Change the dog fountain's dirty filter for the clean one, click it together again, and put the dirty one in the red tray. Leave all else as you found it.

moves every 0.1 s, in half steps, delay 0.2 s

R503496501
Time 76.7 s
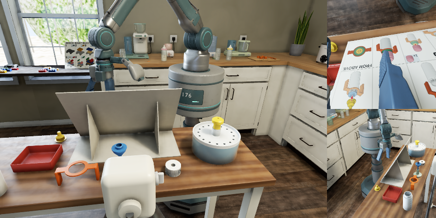C525 R444575438500600500595500469090e497449488

hold
R507498502 B501499500
R509498503 B501497500
R511498503 B502496500
R513496502 B502495500
R518496503 B503493500
R520496504 B503492500
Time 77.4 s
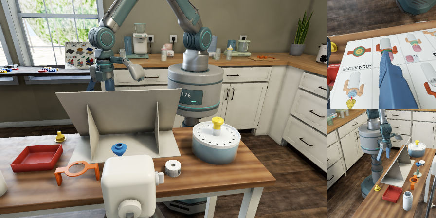C525 R444576438500600500595500469090e496449488

R520498504 B504491500
R524498503 B505490500
R528498503 B505489500
R528498503 B505488500
R531496505 B506487500
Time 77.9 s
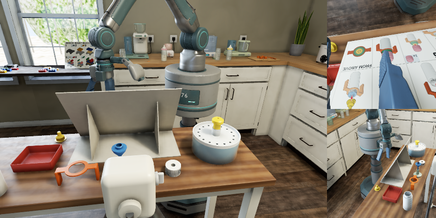C525 R444576438500600500595500469090e494447488

R531496505 B506486500
R533498504 B506486500
R535498505 B506485500
R535496505 B507485500
R535496505 B507484500
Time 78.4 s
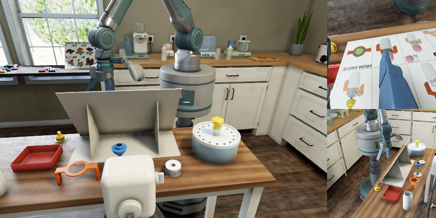C525 R444576438500600500595500469090e491444488

R537498505 B507484500
R537496505 B507484500
R535496505 B507485500
R535498505 B507485499
R535498505 B507485499
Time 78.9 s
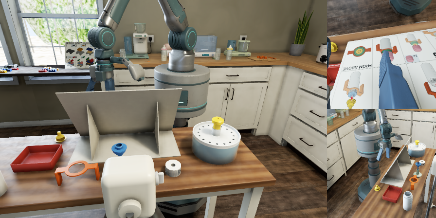C525 R444575438500600500595500469090e485440487

R535496505 B507485500
R533496504 B507485500
R533498504 B506486500
R531498505 B506487500
R529498505 B505488500
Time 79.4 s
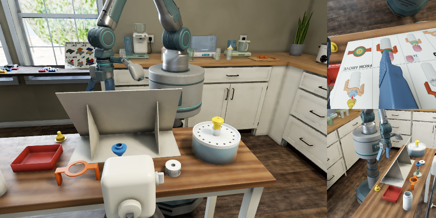C525 R443575438500600500595500469090e482438487

R527496504 B505488500
R525498505 B505489500
R522498503 B504490500
R520498502 B503492500
R518496505 B503493500
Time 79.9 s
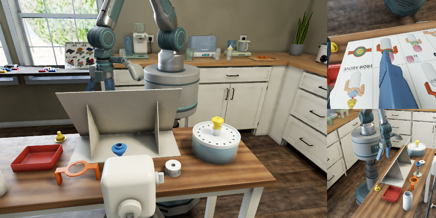C525 R443576438500600500595500469090e478436487

R516496503 B503494500
R513498500 B502495500
R509498501 B502497500
hold
hold
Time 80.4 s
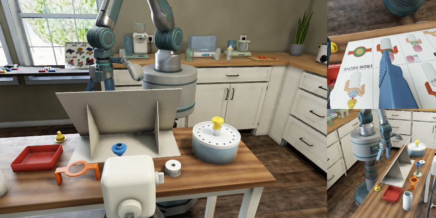C525 R443576438500600500595500469090e476435486

hold
hold
R503486501500500500468
R508472499
R522452497
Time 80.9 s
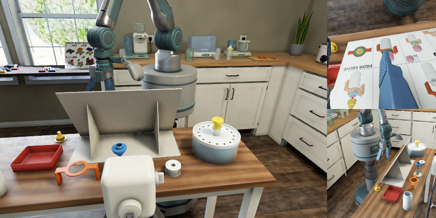C525 R443575438500600500595500469090e476435486

R540438493
R561428487
R577428483
R587434482
R591440481
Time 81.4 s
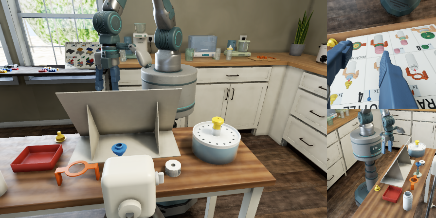C525 R455559435500600500595500469058e487427495

R594446480
R598452479
R599456476
R599460476
R602466477
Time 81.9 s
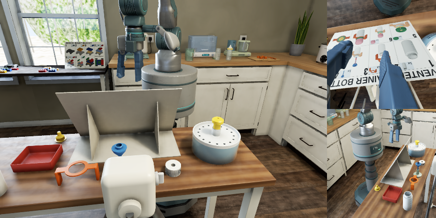C525 R477547430499600500595501469058e498423501

R604470477
R604476477
R606480476
R606488476
R606494476
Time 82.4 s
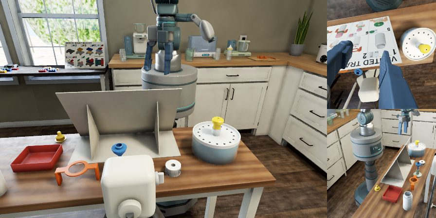C525 R504539423499600500595501469058e507421503

R606502476
R606510476
R603522475
R599534476
R592550479
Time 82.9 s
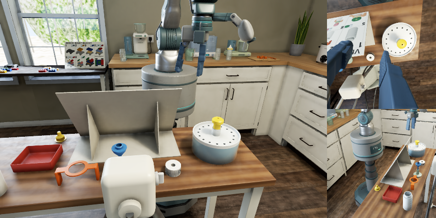C525 R532539417499600500595501469058e516424497

R582564482
R567578485
R551590490
R534590493
R518582498
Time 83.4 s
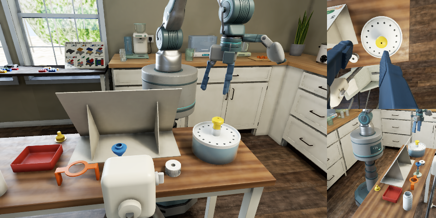C525 R554555411499600500595501469058e528432484

R506560500
R501536502
R499514503
hold
hold
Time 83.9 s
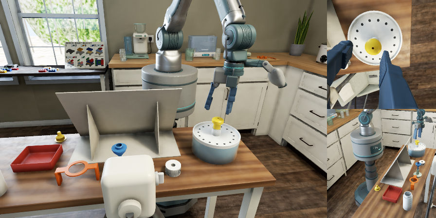C525 R558572410500600500595500469058e533440474

R499498503
hold
hold
R499496503
R497494505
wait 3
R501506502501500502500
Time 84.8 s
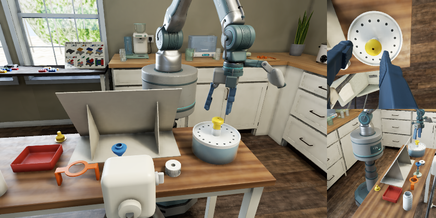C525 R558572411500600500595500469058e533440474

R503514503
R505520503
R503522503
R501524502
R499528503
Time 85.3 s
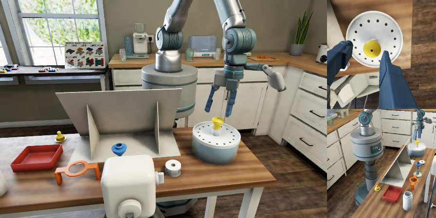C525 R558576411499600500595501469058e535443472

R499534503
R497538503
R493532504
R491520505
R494508506
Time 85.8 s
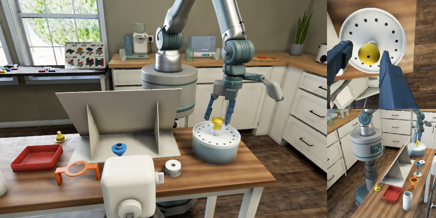C525 R558584411499600500595501469058e536447468

hold
R499498503
hold
R499498503500500500460
R499498503500500500460
R497498503500500500460
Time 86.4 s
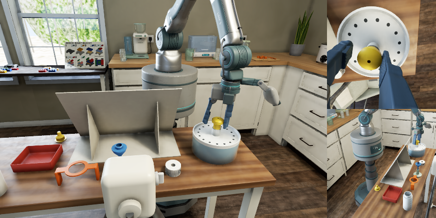C525 R558587411499600500595501469058e537448467

R497496503500500500460
R499496503500500500490
R499496503500500500490
R499496503500500500490
R499492503
R499486503
R499474503
R499466503
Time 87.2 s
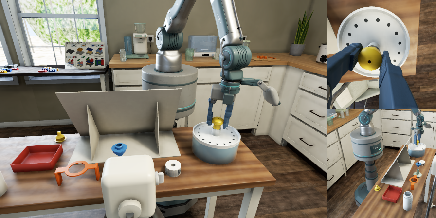C525 R557587411499600500595501469041e536448467

R499468503
R501472502
R499482503
hold
hold
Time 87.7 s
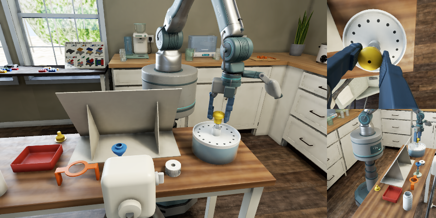C525 R558580411499600500595501469041e535444470

hold
R494488494
R488480483
R474474458
R460474435
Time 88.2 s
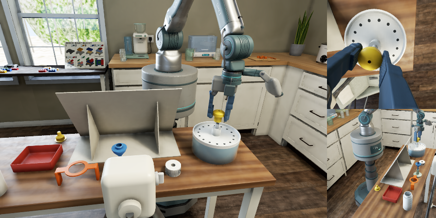C525 R557578410499600501595501469041e535444470

R448482418
R445498413
R452526423
R462556441
R476584464
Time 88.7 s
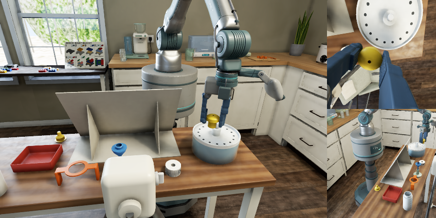C525 R545576391500600501595501469041e529449463

R484602478
R491610490
R495606497
R499586503
R499564504
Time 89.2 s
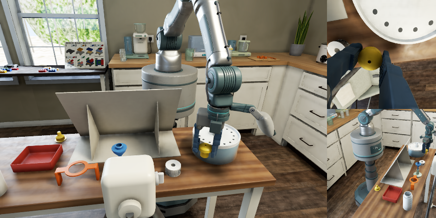C525 R540603382499600501595501469041e528470448

R499540503
R499522503
R499508503
hold
hold
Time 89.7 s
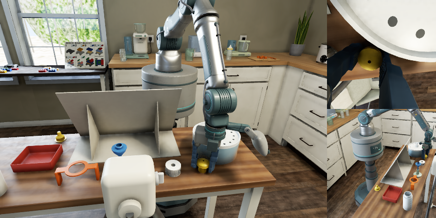C525 R540614382499600501595501469041e528477444

R499498503499500498517
hold
hold
hold
hold
R501496502
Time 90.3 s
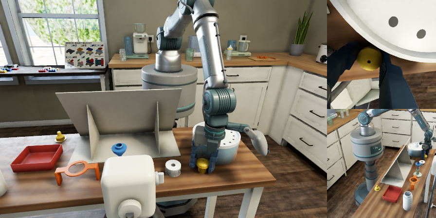C525 R540614382500600500595500469058e528478444

R503496501
R504494501
R504486501
R503476501
R499456503
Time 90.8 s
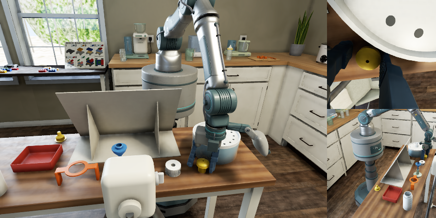C525 R541614382500600500595500469058e528478444

R499432503
R499412504
R502404508
R512408523
R526418546
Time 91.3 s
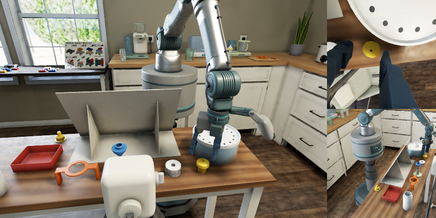C525 R541598382500600500595500469058e528468449

R538434572
R547450588
R549466591
R547480586
R535490569
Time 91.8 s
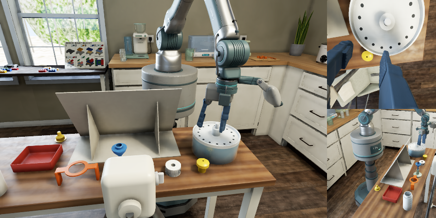C525 R550581398500600500595500469058e531451462

R524498547
R512502525
R504502511
hold
hold
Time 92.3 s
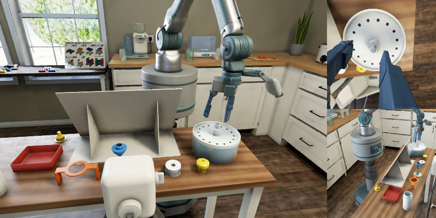C525 R558580411500600500595500469058e535444470

R499506503
R497518503
R497538503
R499552503
R499552503
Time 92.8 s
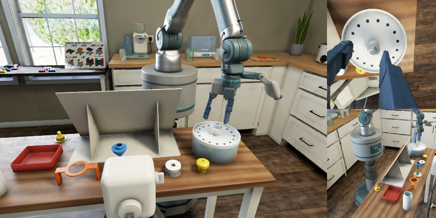C525 R557583411500600500595500469058e535445469

R497542503
R494528506
R491516505
R493508504
hold
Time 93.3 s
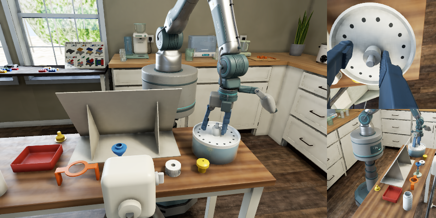C525 R557594411500600501595500469058e537452463

hold
hold
R499496503500500500469
hold
hold
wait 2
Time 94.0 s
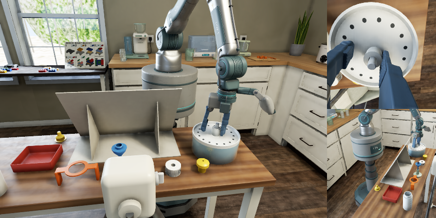C525 R556595411500600501595500469048e537453463

hold
R501492502
R501482502498500501493
R499462503
R499438503
R499418503
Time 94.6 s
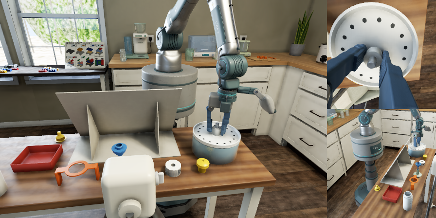C525 R556594411500600500595500469032e537452463

R499410504
R502414514
R508426531
R515444558503498501504
R519466584
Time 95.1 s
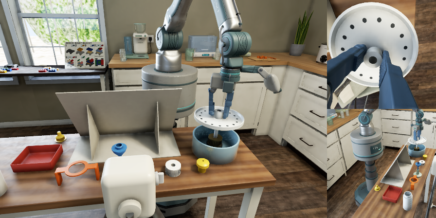C525 R557573413500600499595500469032e533438477

R524486602500500500500
R525502607
R524516608
R522530602
R520548590
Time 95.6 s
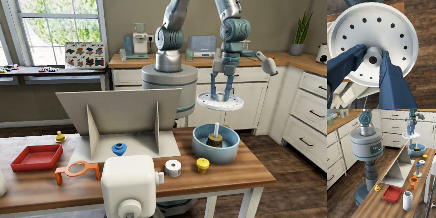C525 R562568434500600499595500469032e534431489

R517568574
R511586553
R505598530
R500602515
R498602507
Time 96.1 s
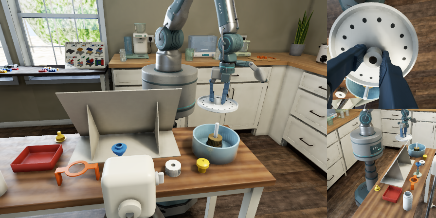C525 R568583455499600500595501469032e543434490

R499588504
R499566503
R499544503
R499526503
R499512503
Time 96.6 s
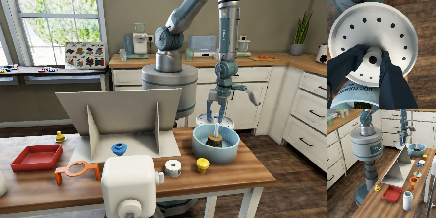C525 R568609456500600500595500469032e556453473

hold
hold
hold
R498498501500500500535
hold
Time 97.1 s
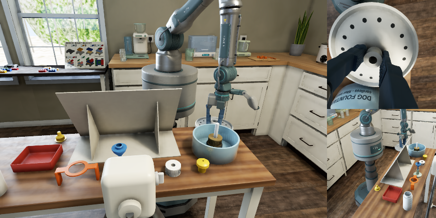C525 R568612456500600500595500469032e557455472

R501498502
hold
hold
hold
hold
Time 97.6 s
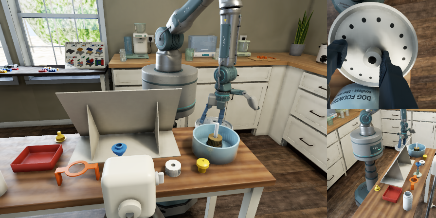C525 R568613456500600500595500469067e557455472

R501496502
R504492501
R504484501
R500474500
R497458499
R498444492
R493438471
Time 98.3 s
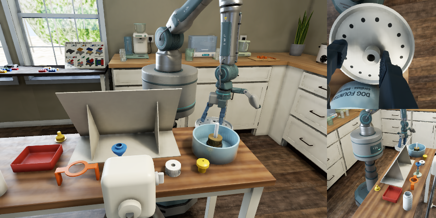C525 R569610456500600500595500469067e557453473

R488438449
R486442429
R485446419
R483450413
R483452413
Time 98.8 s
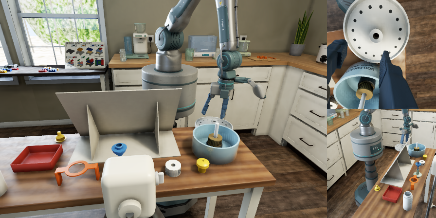C525 R567595446500600500595500469067e547443478

R482456411
R482460411
R483466419
R485474433
R489484453
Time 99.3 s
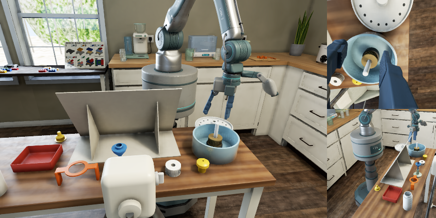C525 R562583422500600501595500469067e539442474

R493492473
R497496490
hold
hold
R499506503
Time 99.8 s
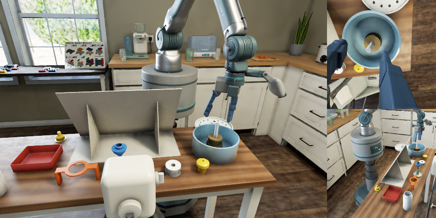C525 R560580410500600500595500469067e536445470

R498520501
R496542501
R497560503
R499576504
R499580503
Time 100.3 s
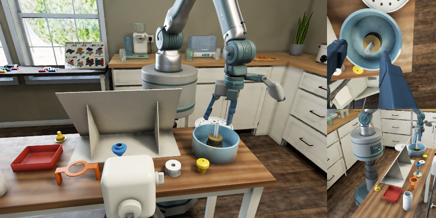C525 R560586410500600500595500469067e538450466

R499568503
R497548503
R493528504
R491516505
R493508504
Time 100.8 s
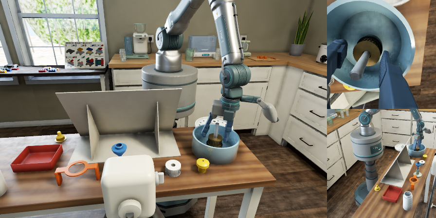C525 R560603410499600501595501469067e541459459

hold
R499498503
hold
R499496503500500500482
hold
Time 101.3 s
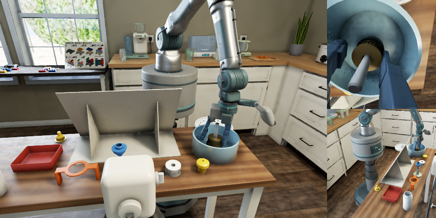C525 R559606411500600500595500469067e541460458

hold
hold
hold
R499498503500500500492
R501496502
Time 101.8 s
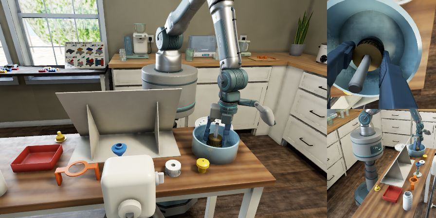C525 R559606411500600500595500469054e541460458

R501486502
R499474503500500500504
R499450503
R499430503
R499416503
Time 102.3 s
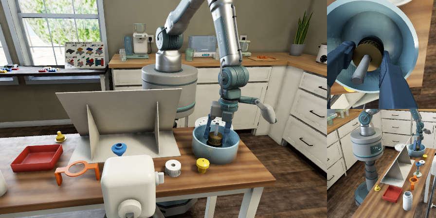C525 R559603411500600500595501469053e540459459

R499412503500500500500
R498406501
R495402497
R488398489
R477398480
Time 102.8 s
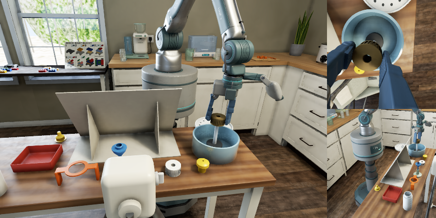C525 R559580411500600500595500469053e536446469

R461404468
R443416459
R425434457
R415450456
R406464456
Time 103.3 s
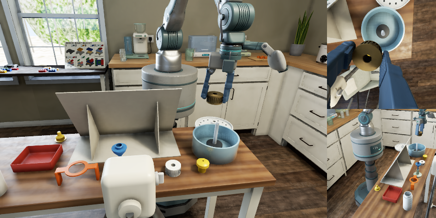C525 R549556402500600500595500469053e528437477

R401472458
R396480464
R395486468
R394492471
R393494473
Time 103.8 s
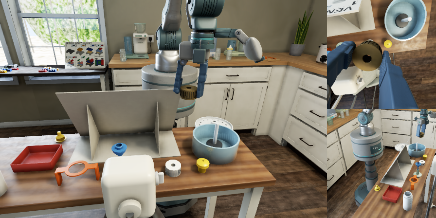C525 R523548391500600501595500469053e517437474

R390496476
R391498480
R390502483
R391504487
R389506489
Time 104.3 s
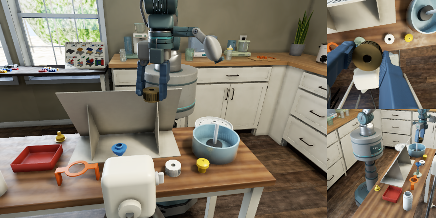C525 R495548384500600500595500469053e504440470

R390506491
R391508493
R391510495
R391514499
R389516502
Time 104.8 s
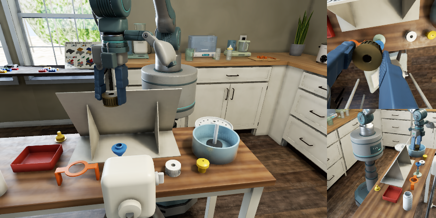C525 R465551381500600500595500469053e491446465

R391518506
R393518507
R394522511
R395526513
R398532516
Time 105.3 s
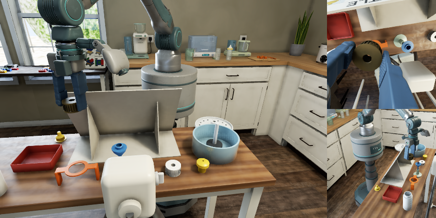C525 R436556382500600500595500469053e476455462

R402536521
R405542526498500501500
R410550529
R419562530
R432574530
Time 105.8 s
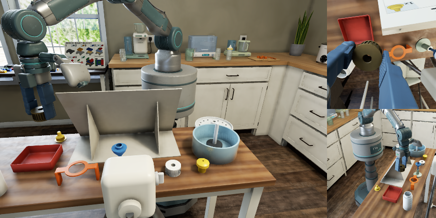C525 R407568388501600500595499469053e458470462

R448586527
R463594522
R480592517
R493582511
R499558504
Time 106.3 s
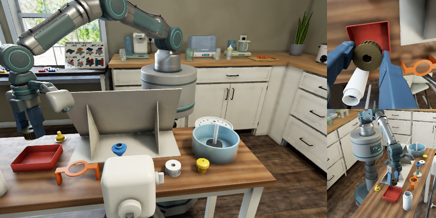C525 R394589394501600500595500469053e450483461

R503534501
R503512501
hold
hold
hold
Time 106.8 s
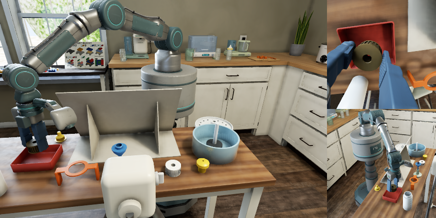C525 R393600394500600500595500469053e447491460

hold
R504496501
R507496502
hold
R504496501
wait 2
R499504503
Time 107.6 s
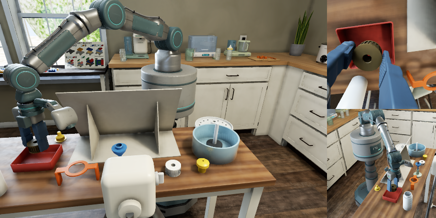C525 R394600394500600500595500469053e448491460

R497516503
R497534503
R499546503
R501544502
R503534501
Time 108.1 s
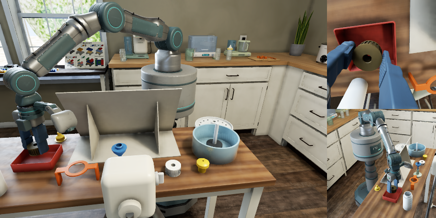C525 R393604394500600500595500469053e447494459

R503522501
R503514501
hold
hold
hold
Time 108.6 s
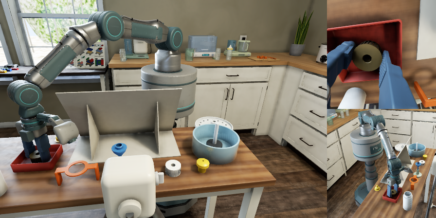C525 R392614394500600500595500469053e446501458

R503498503500500500510
R505498503500500500509
hold
hold
hold
hold
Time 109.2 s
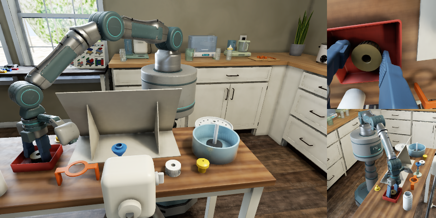C525 R393614394500600500595500469062e446501458

R504494501
R506492500
R508484499
R506476500
R503456501
R501432502
R503408501
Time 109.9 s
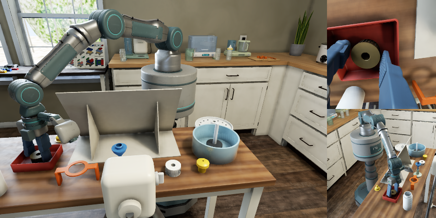C525 R394611394500600500595500469062e446499458

R504392501
R511388496
R520388491
R537398484
R557408475
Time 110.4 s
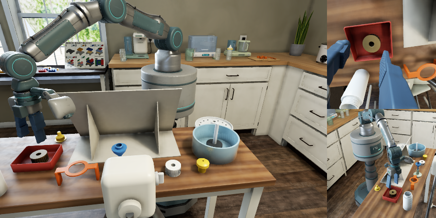C525 R395586393500600499595500469062e451480462

R578428469
R593448470
R602468472
R607482474
R610492475
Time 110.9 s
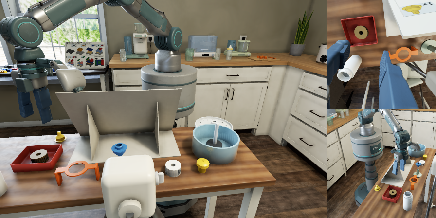C525 R410567387499600500595500469062e460469461

R611498479
R612504483
R612508483
R611510486
R610514490
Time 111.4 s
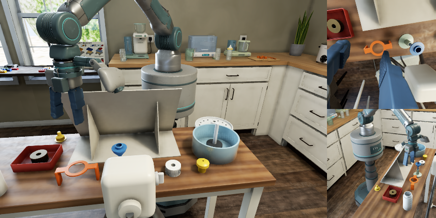C525 R438566380499600500595501469062e475461459

R611516492
R609518495
R608520495
R609524499
R608528501
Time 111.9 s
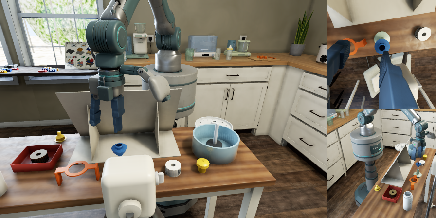C525 R468571376499600500595501469062e489457456

R606532504
R603536507
R600542510
R593552515
R585564517
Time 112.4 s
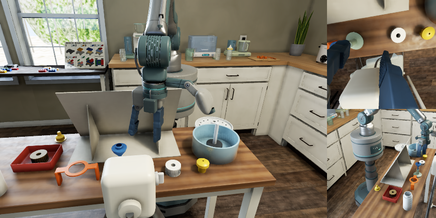C525 R496579376499600500595501469062e503458453

R567572519
R543576516
R520566510
R506546506
R501522504
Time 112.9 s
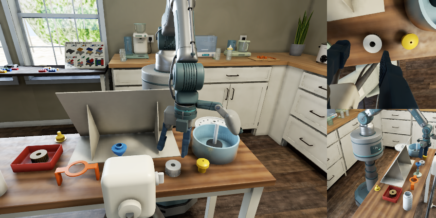C525 R516599380499600500595501469062e514468447

R501506502
hold
hold
hold
hold
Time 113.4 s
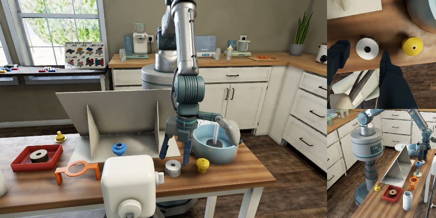C525 R517604380500600500595500469062e514470446

hold
R495498504
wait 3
R497508503500500500505
R495522504
R494538502
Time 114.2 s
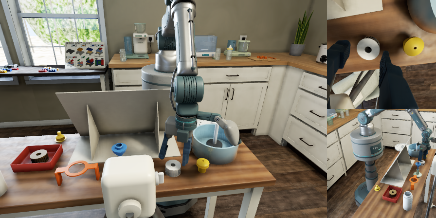C525 R517604380500600500595500469062e514470446

R494542502
R493536504
R493522504
R495508504
hold
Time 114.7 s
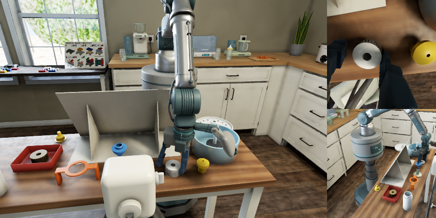C525 R515614380500600500595500469067e513476443

hold
R499496503500500500481
hold
hold
hold
R499496503
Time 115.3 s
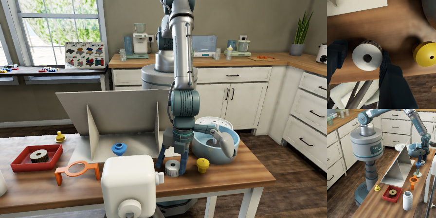C525 R515615380500600500595500469060e513477443

R499488503
R501474504500500500495
R509452510
R523436520
R541424531
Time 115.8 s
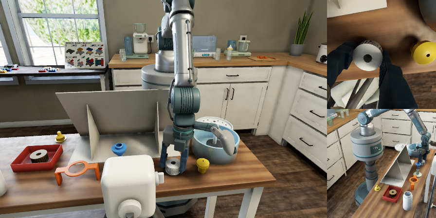C525 R515612381500600500595500469052e513476443

R558424543
R568430550
R573436552
R575440556
R577444557
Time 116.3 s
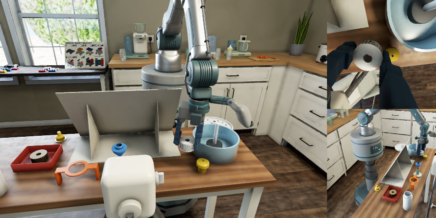C525 R529593390500600499595500469052e520459453

R578450559
R579454557
R574464554
R566474548
R544490534
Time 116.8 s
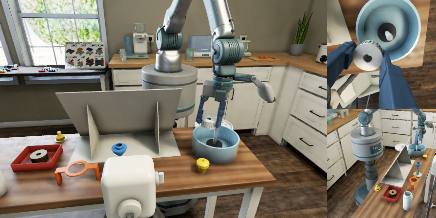C525 R552580406499600500595501469052e532445468

R525502519
R509504508
hold
hold
hold
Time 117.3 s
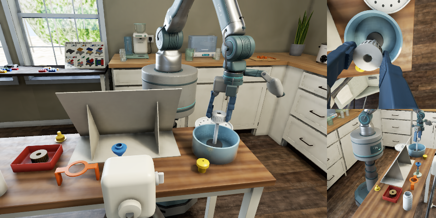C525 R559579410500600500595500469052e535444470

R499506503
R499516503
R498522501
R498526501
R499536503
R499550503
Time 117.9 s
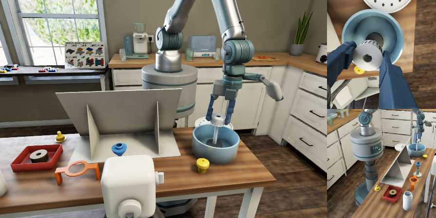C525 R559583410500600500595500469052e536446469

R501564502
R499570503
R499562503
R499548503
R499530503
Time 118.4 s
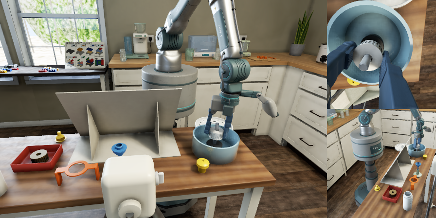C525 R559599410500600500595500469052e539455461

R499518503
hold
R499500503
hold
hold
R499500503500500500515
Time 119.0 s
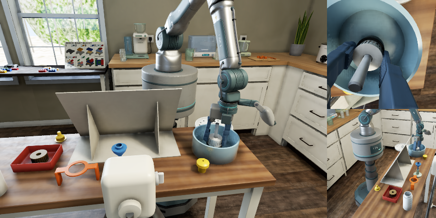C525 R559606410500600500595500469052e540460458

hold
hold
R501496502
R503494501
R504492501
R504486501
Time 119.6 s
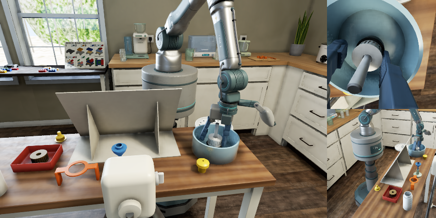C525 R559606410500600500595500469067e541461458

R501478502
R499460503
R499440503
R499424503
R499418503
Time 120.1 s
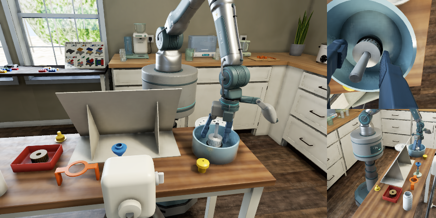C525 R559602410500600500595500469067e540458460

R499418504
R501424510
R505444528
R509468549
R513496574
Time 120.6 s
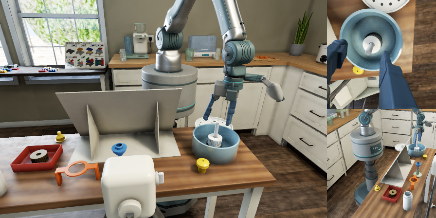C525 R560580411500600500595500469067e536443472

R518520589
R518536595
R518546595
R516552591
R516556589
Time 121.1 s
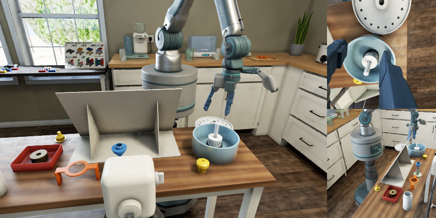C525 R564582429500600500595500469067e539440478

R514556584
R513552574
R509542556
R505528536
R502514518
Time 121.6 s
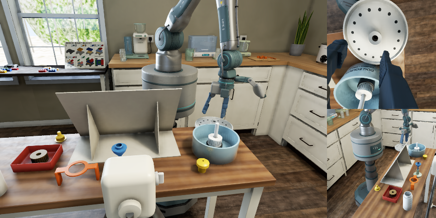C525 R568597451500600500595500469067e550444479

R501504508500502500500
hold
hold
hold
R497508503500500500483
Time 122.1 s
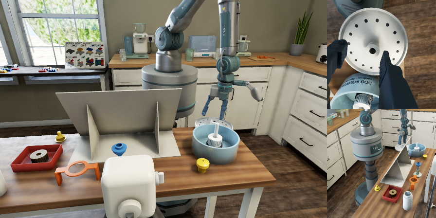C525 R569602456500600500595500468067e553446478

R497522503
R497536503
R496542501
R494536502
R493522504
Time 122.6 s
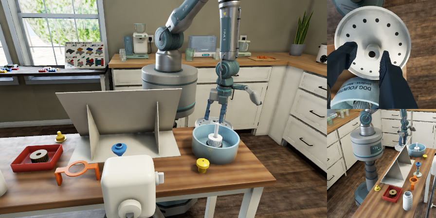C525 R569608456499600500595501468050e555450475

hold
R497500503
hold
hold
hold
R499498503499498498477
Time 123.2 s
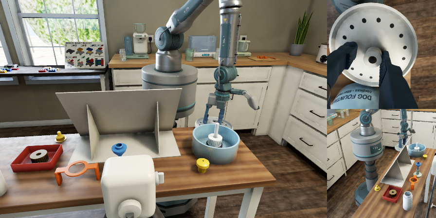C525 R568612456500600500595500468050e557454472

hold
R499498503500500500500
hold
R499496503
R499488503
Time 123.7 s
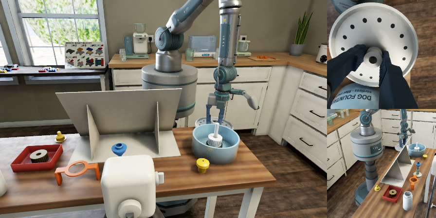C525 R568612456500600500595500469032e557455472

R499476503500500500493
R499454503
R498432501500500500504
R498412501
R497402497
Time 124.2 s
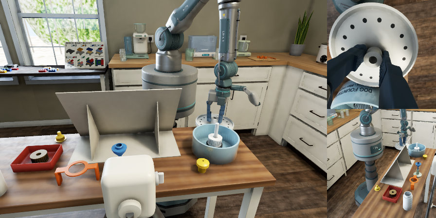C525 R568606456500600500595500469032e555451475

R494400481
R490408463
R485424440
R479442423
R477460409
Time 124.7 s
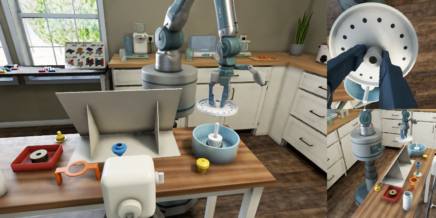C525 R566580449500600500595500469032e540433488

R476472405
R473484404
R474494405
R477502415
R481508428
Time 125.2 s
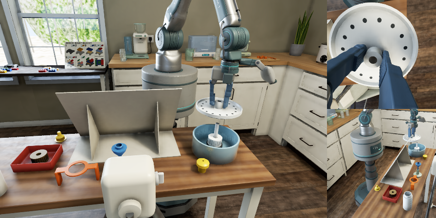C525 R559574423500600501595500469032e535437479

R487510452
R491510473
R496504493
hold
hold
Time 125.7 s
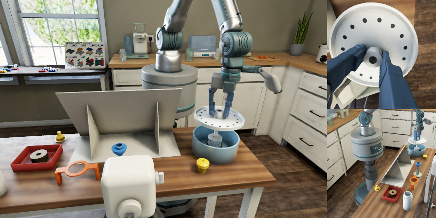C525 R556577411500600501595500469032e534442472

hold
R499506503
R499514503
R499522503
R499524503
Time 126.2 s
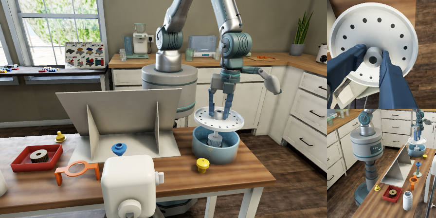C525 R556578411500600500595500469032e534443472

R499538503
R499550503
R499552503
R499544503
R499530503
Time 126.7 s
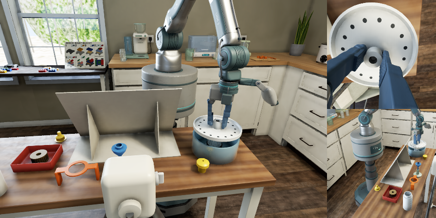C525 R556589411500600501595500469032e536448467

R499516503
R499506503
hold
hold
R499498503500500500526
hold
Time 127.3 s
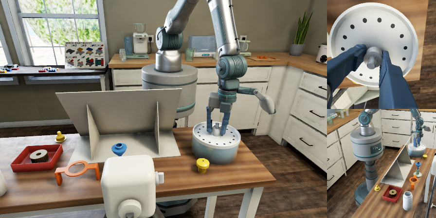C525 R556595411500600500595500469032e537453463

hold
hold
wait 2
R501496502
R504494501
R506486500
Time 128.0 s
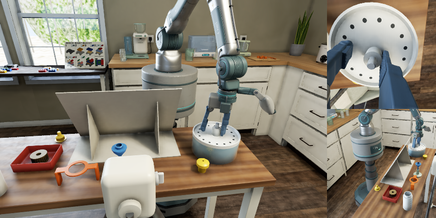C525 R556595411500600500595500469058e537453463

R503476501
R499458503
R499438503
R497426497
R492430488
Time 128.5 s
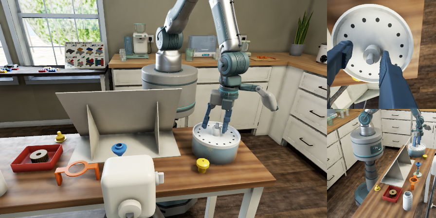C525 R557591411500600500595500469058e537450465

R479450469
R467476443
R457502424
R451522413
R452540417
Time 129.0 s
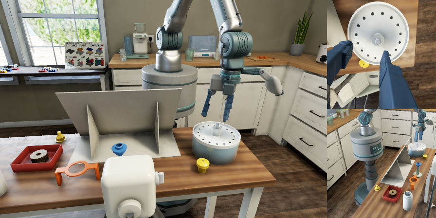C525 R554577404500600500595500469058e532445468

R458558427
R468574447
R482582470
R492570488
R497548499
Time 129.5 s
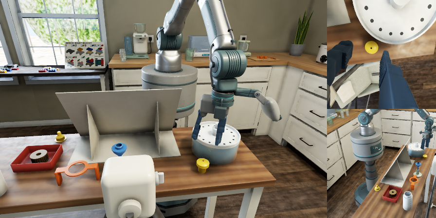C525 R542589384500600501595500469058e528461453

R499524503
hold
hold
hold
R497506503
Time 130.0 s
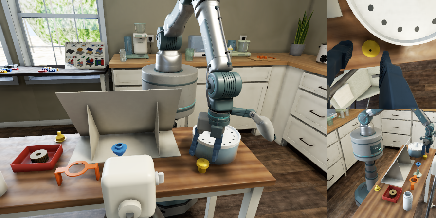C525 R541601382500600501595500469058e528469448

R497516503
R497530503
R499542503
R497542503
R497532503
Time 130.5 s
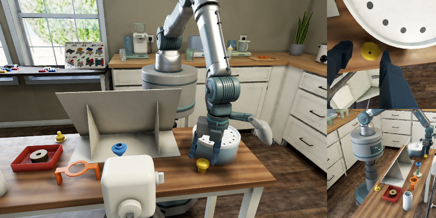C525 R541606382500600501595500469058e528472447

R495520504
R493514504
hold
hold
R499496503
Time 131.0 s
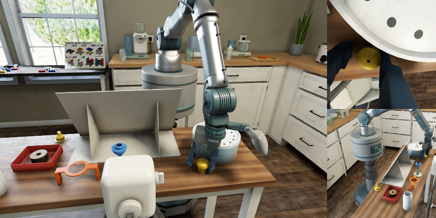C525 R540614382500600500595500469058e528477444

hold
R499496503498500501460
R499496503498500501460
R499496503500500500460
R499498503500500500490
R498496501499500498490
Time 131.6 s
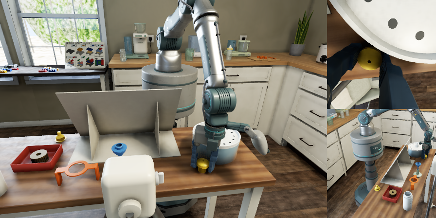C525 R540614383500600500595500469041e528477445

R499488503499500498490
R499476503
R499454503
R499434503
R500412506
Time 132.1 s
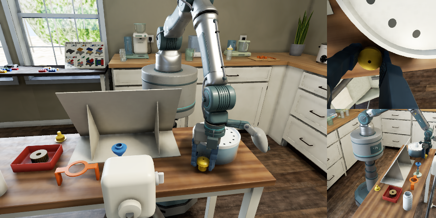C525 R540611382500600500595500469041e528475445

R503400510
R507396517
R515402527
R525420546
R537438562
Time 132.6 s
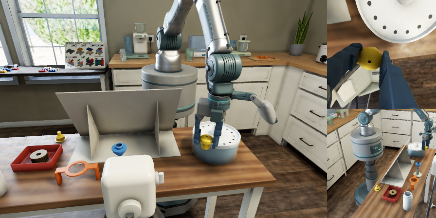C525 R541587385500600499595499469041e527460454

R544462578
R548482585
R545498580
R538504567
R526508548
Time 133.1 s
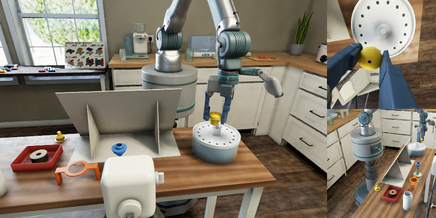C525 R552576402500600499595500469041e531446467

R515508529
R506504513
hold
R499498503
hold
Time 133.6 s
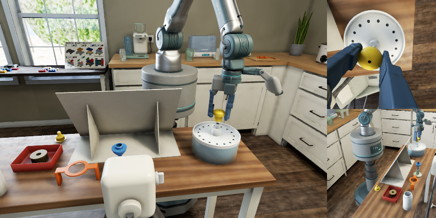C525 R558578411500600500595500469041e534443471

hold
R499504503
R499512503
R499518503
R499520503
R499522503
R499522503
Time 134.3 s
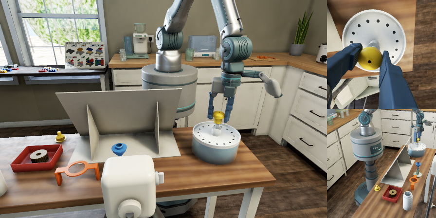C525 R558581411500600500595500469041e535445470

R499518503
R499516503
R499516503
R499520503500500500500
R499524503
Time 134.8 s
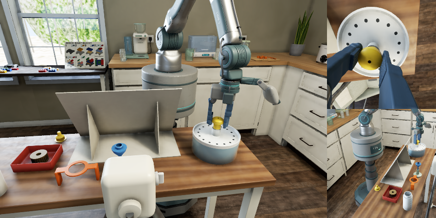C525 R557587411500600500595500469041e536448467

R498528501
R499530503
hold
hold
R499520503
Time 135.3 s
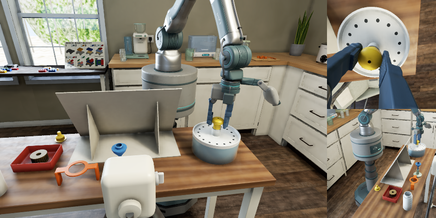C525 R557587411499600500595501468041e537449466

R499512503
R499504503
R499498503
R499494503
R499492503
hold
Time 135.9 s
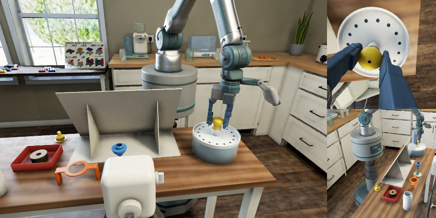C525 R557587411499600500595501469041e537448467

hold
R500492500499500498540
R500492500499500498540
R500492500500500500540
R499494503500500500540
R499498504499500498526
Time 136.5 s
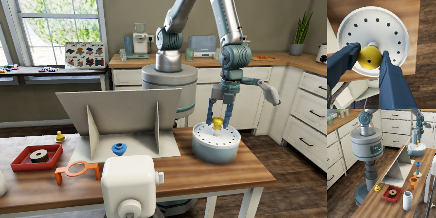C525 R558586411500600500595500469052e536448467

hold
hold
hold
R501498502
R503500501
R504494501
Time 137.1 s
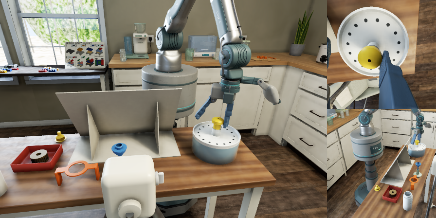C525 R558586411500600500595500469090e536447467

R503484501
R501464502
R499442503
R494428513
R488428529
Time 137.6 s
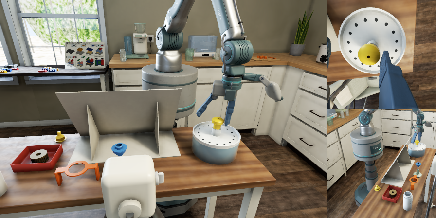C525 R558582411500600500595500469090e536446469

R483436545
R481446557
R481462552
R487476536
R492486520503500501500
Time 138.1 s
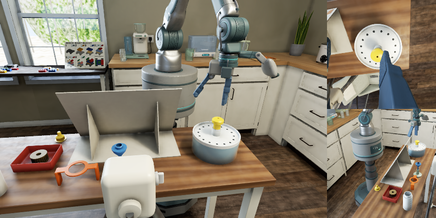C525 R555565420500600499595499469090e531434482

hold
hold
R499498504
hold
hold
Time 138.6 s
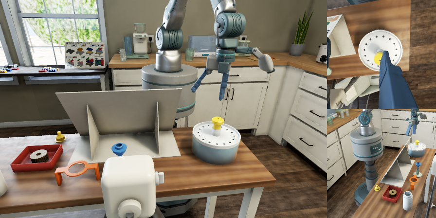C525 R554563423500600500595500469090e529431486

hold
hold
hold
hold
hold
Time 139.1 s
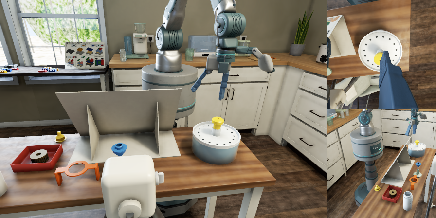C525 R554563424500600500595500469090e529431486

hold
hold
hold
hold
hold
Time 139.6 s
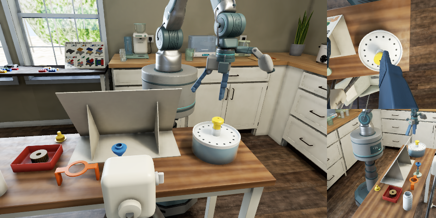C525 R554563424500600500595500469090e529431486

done
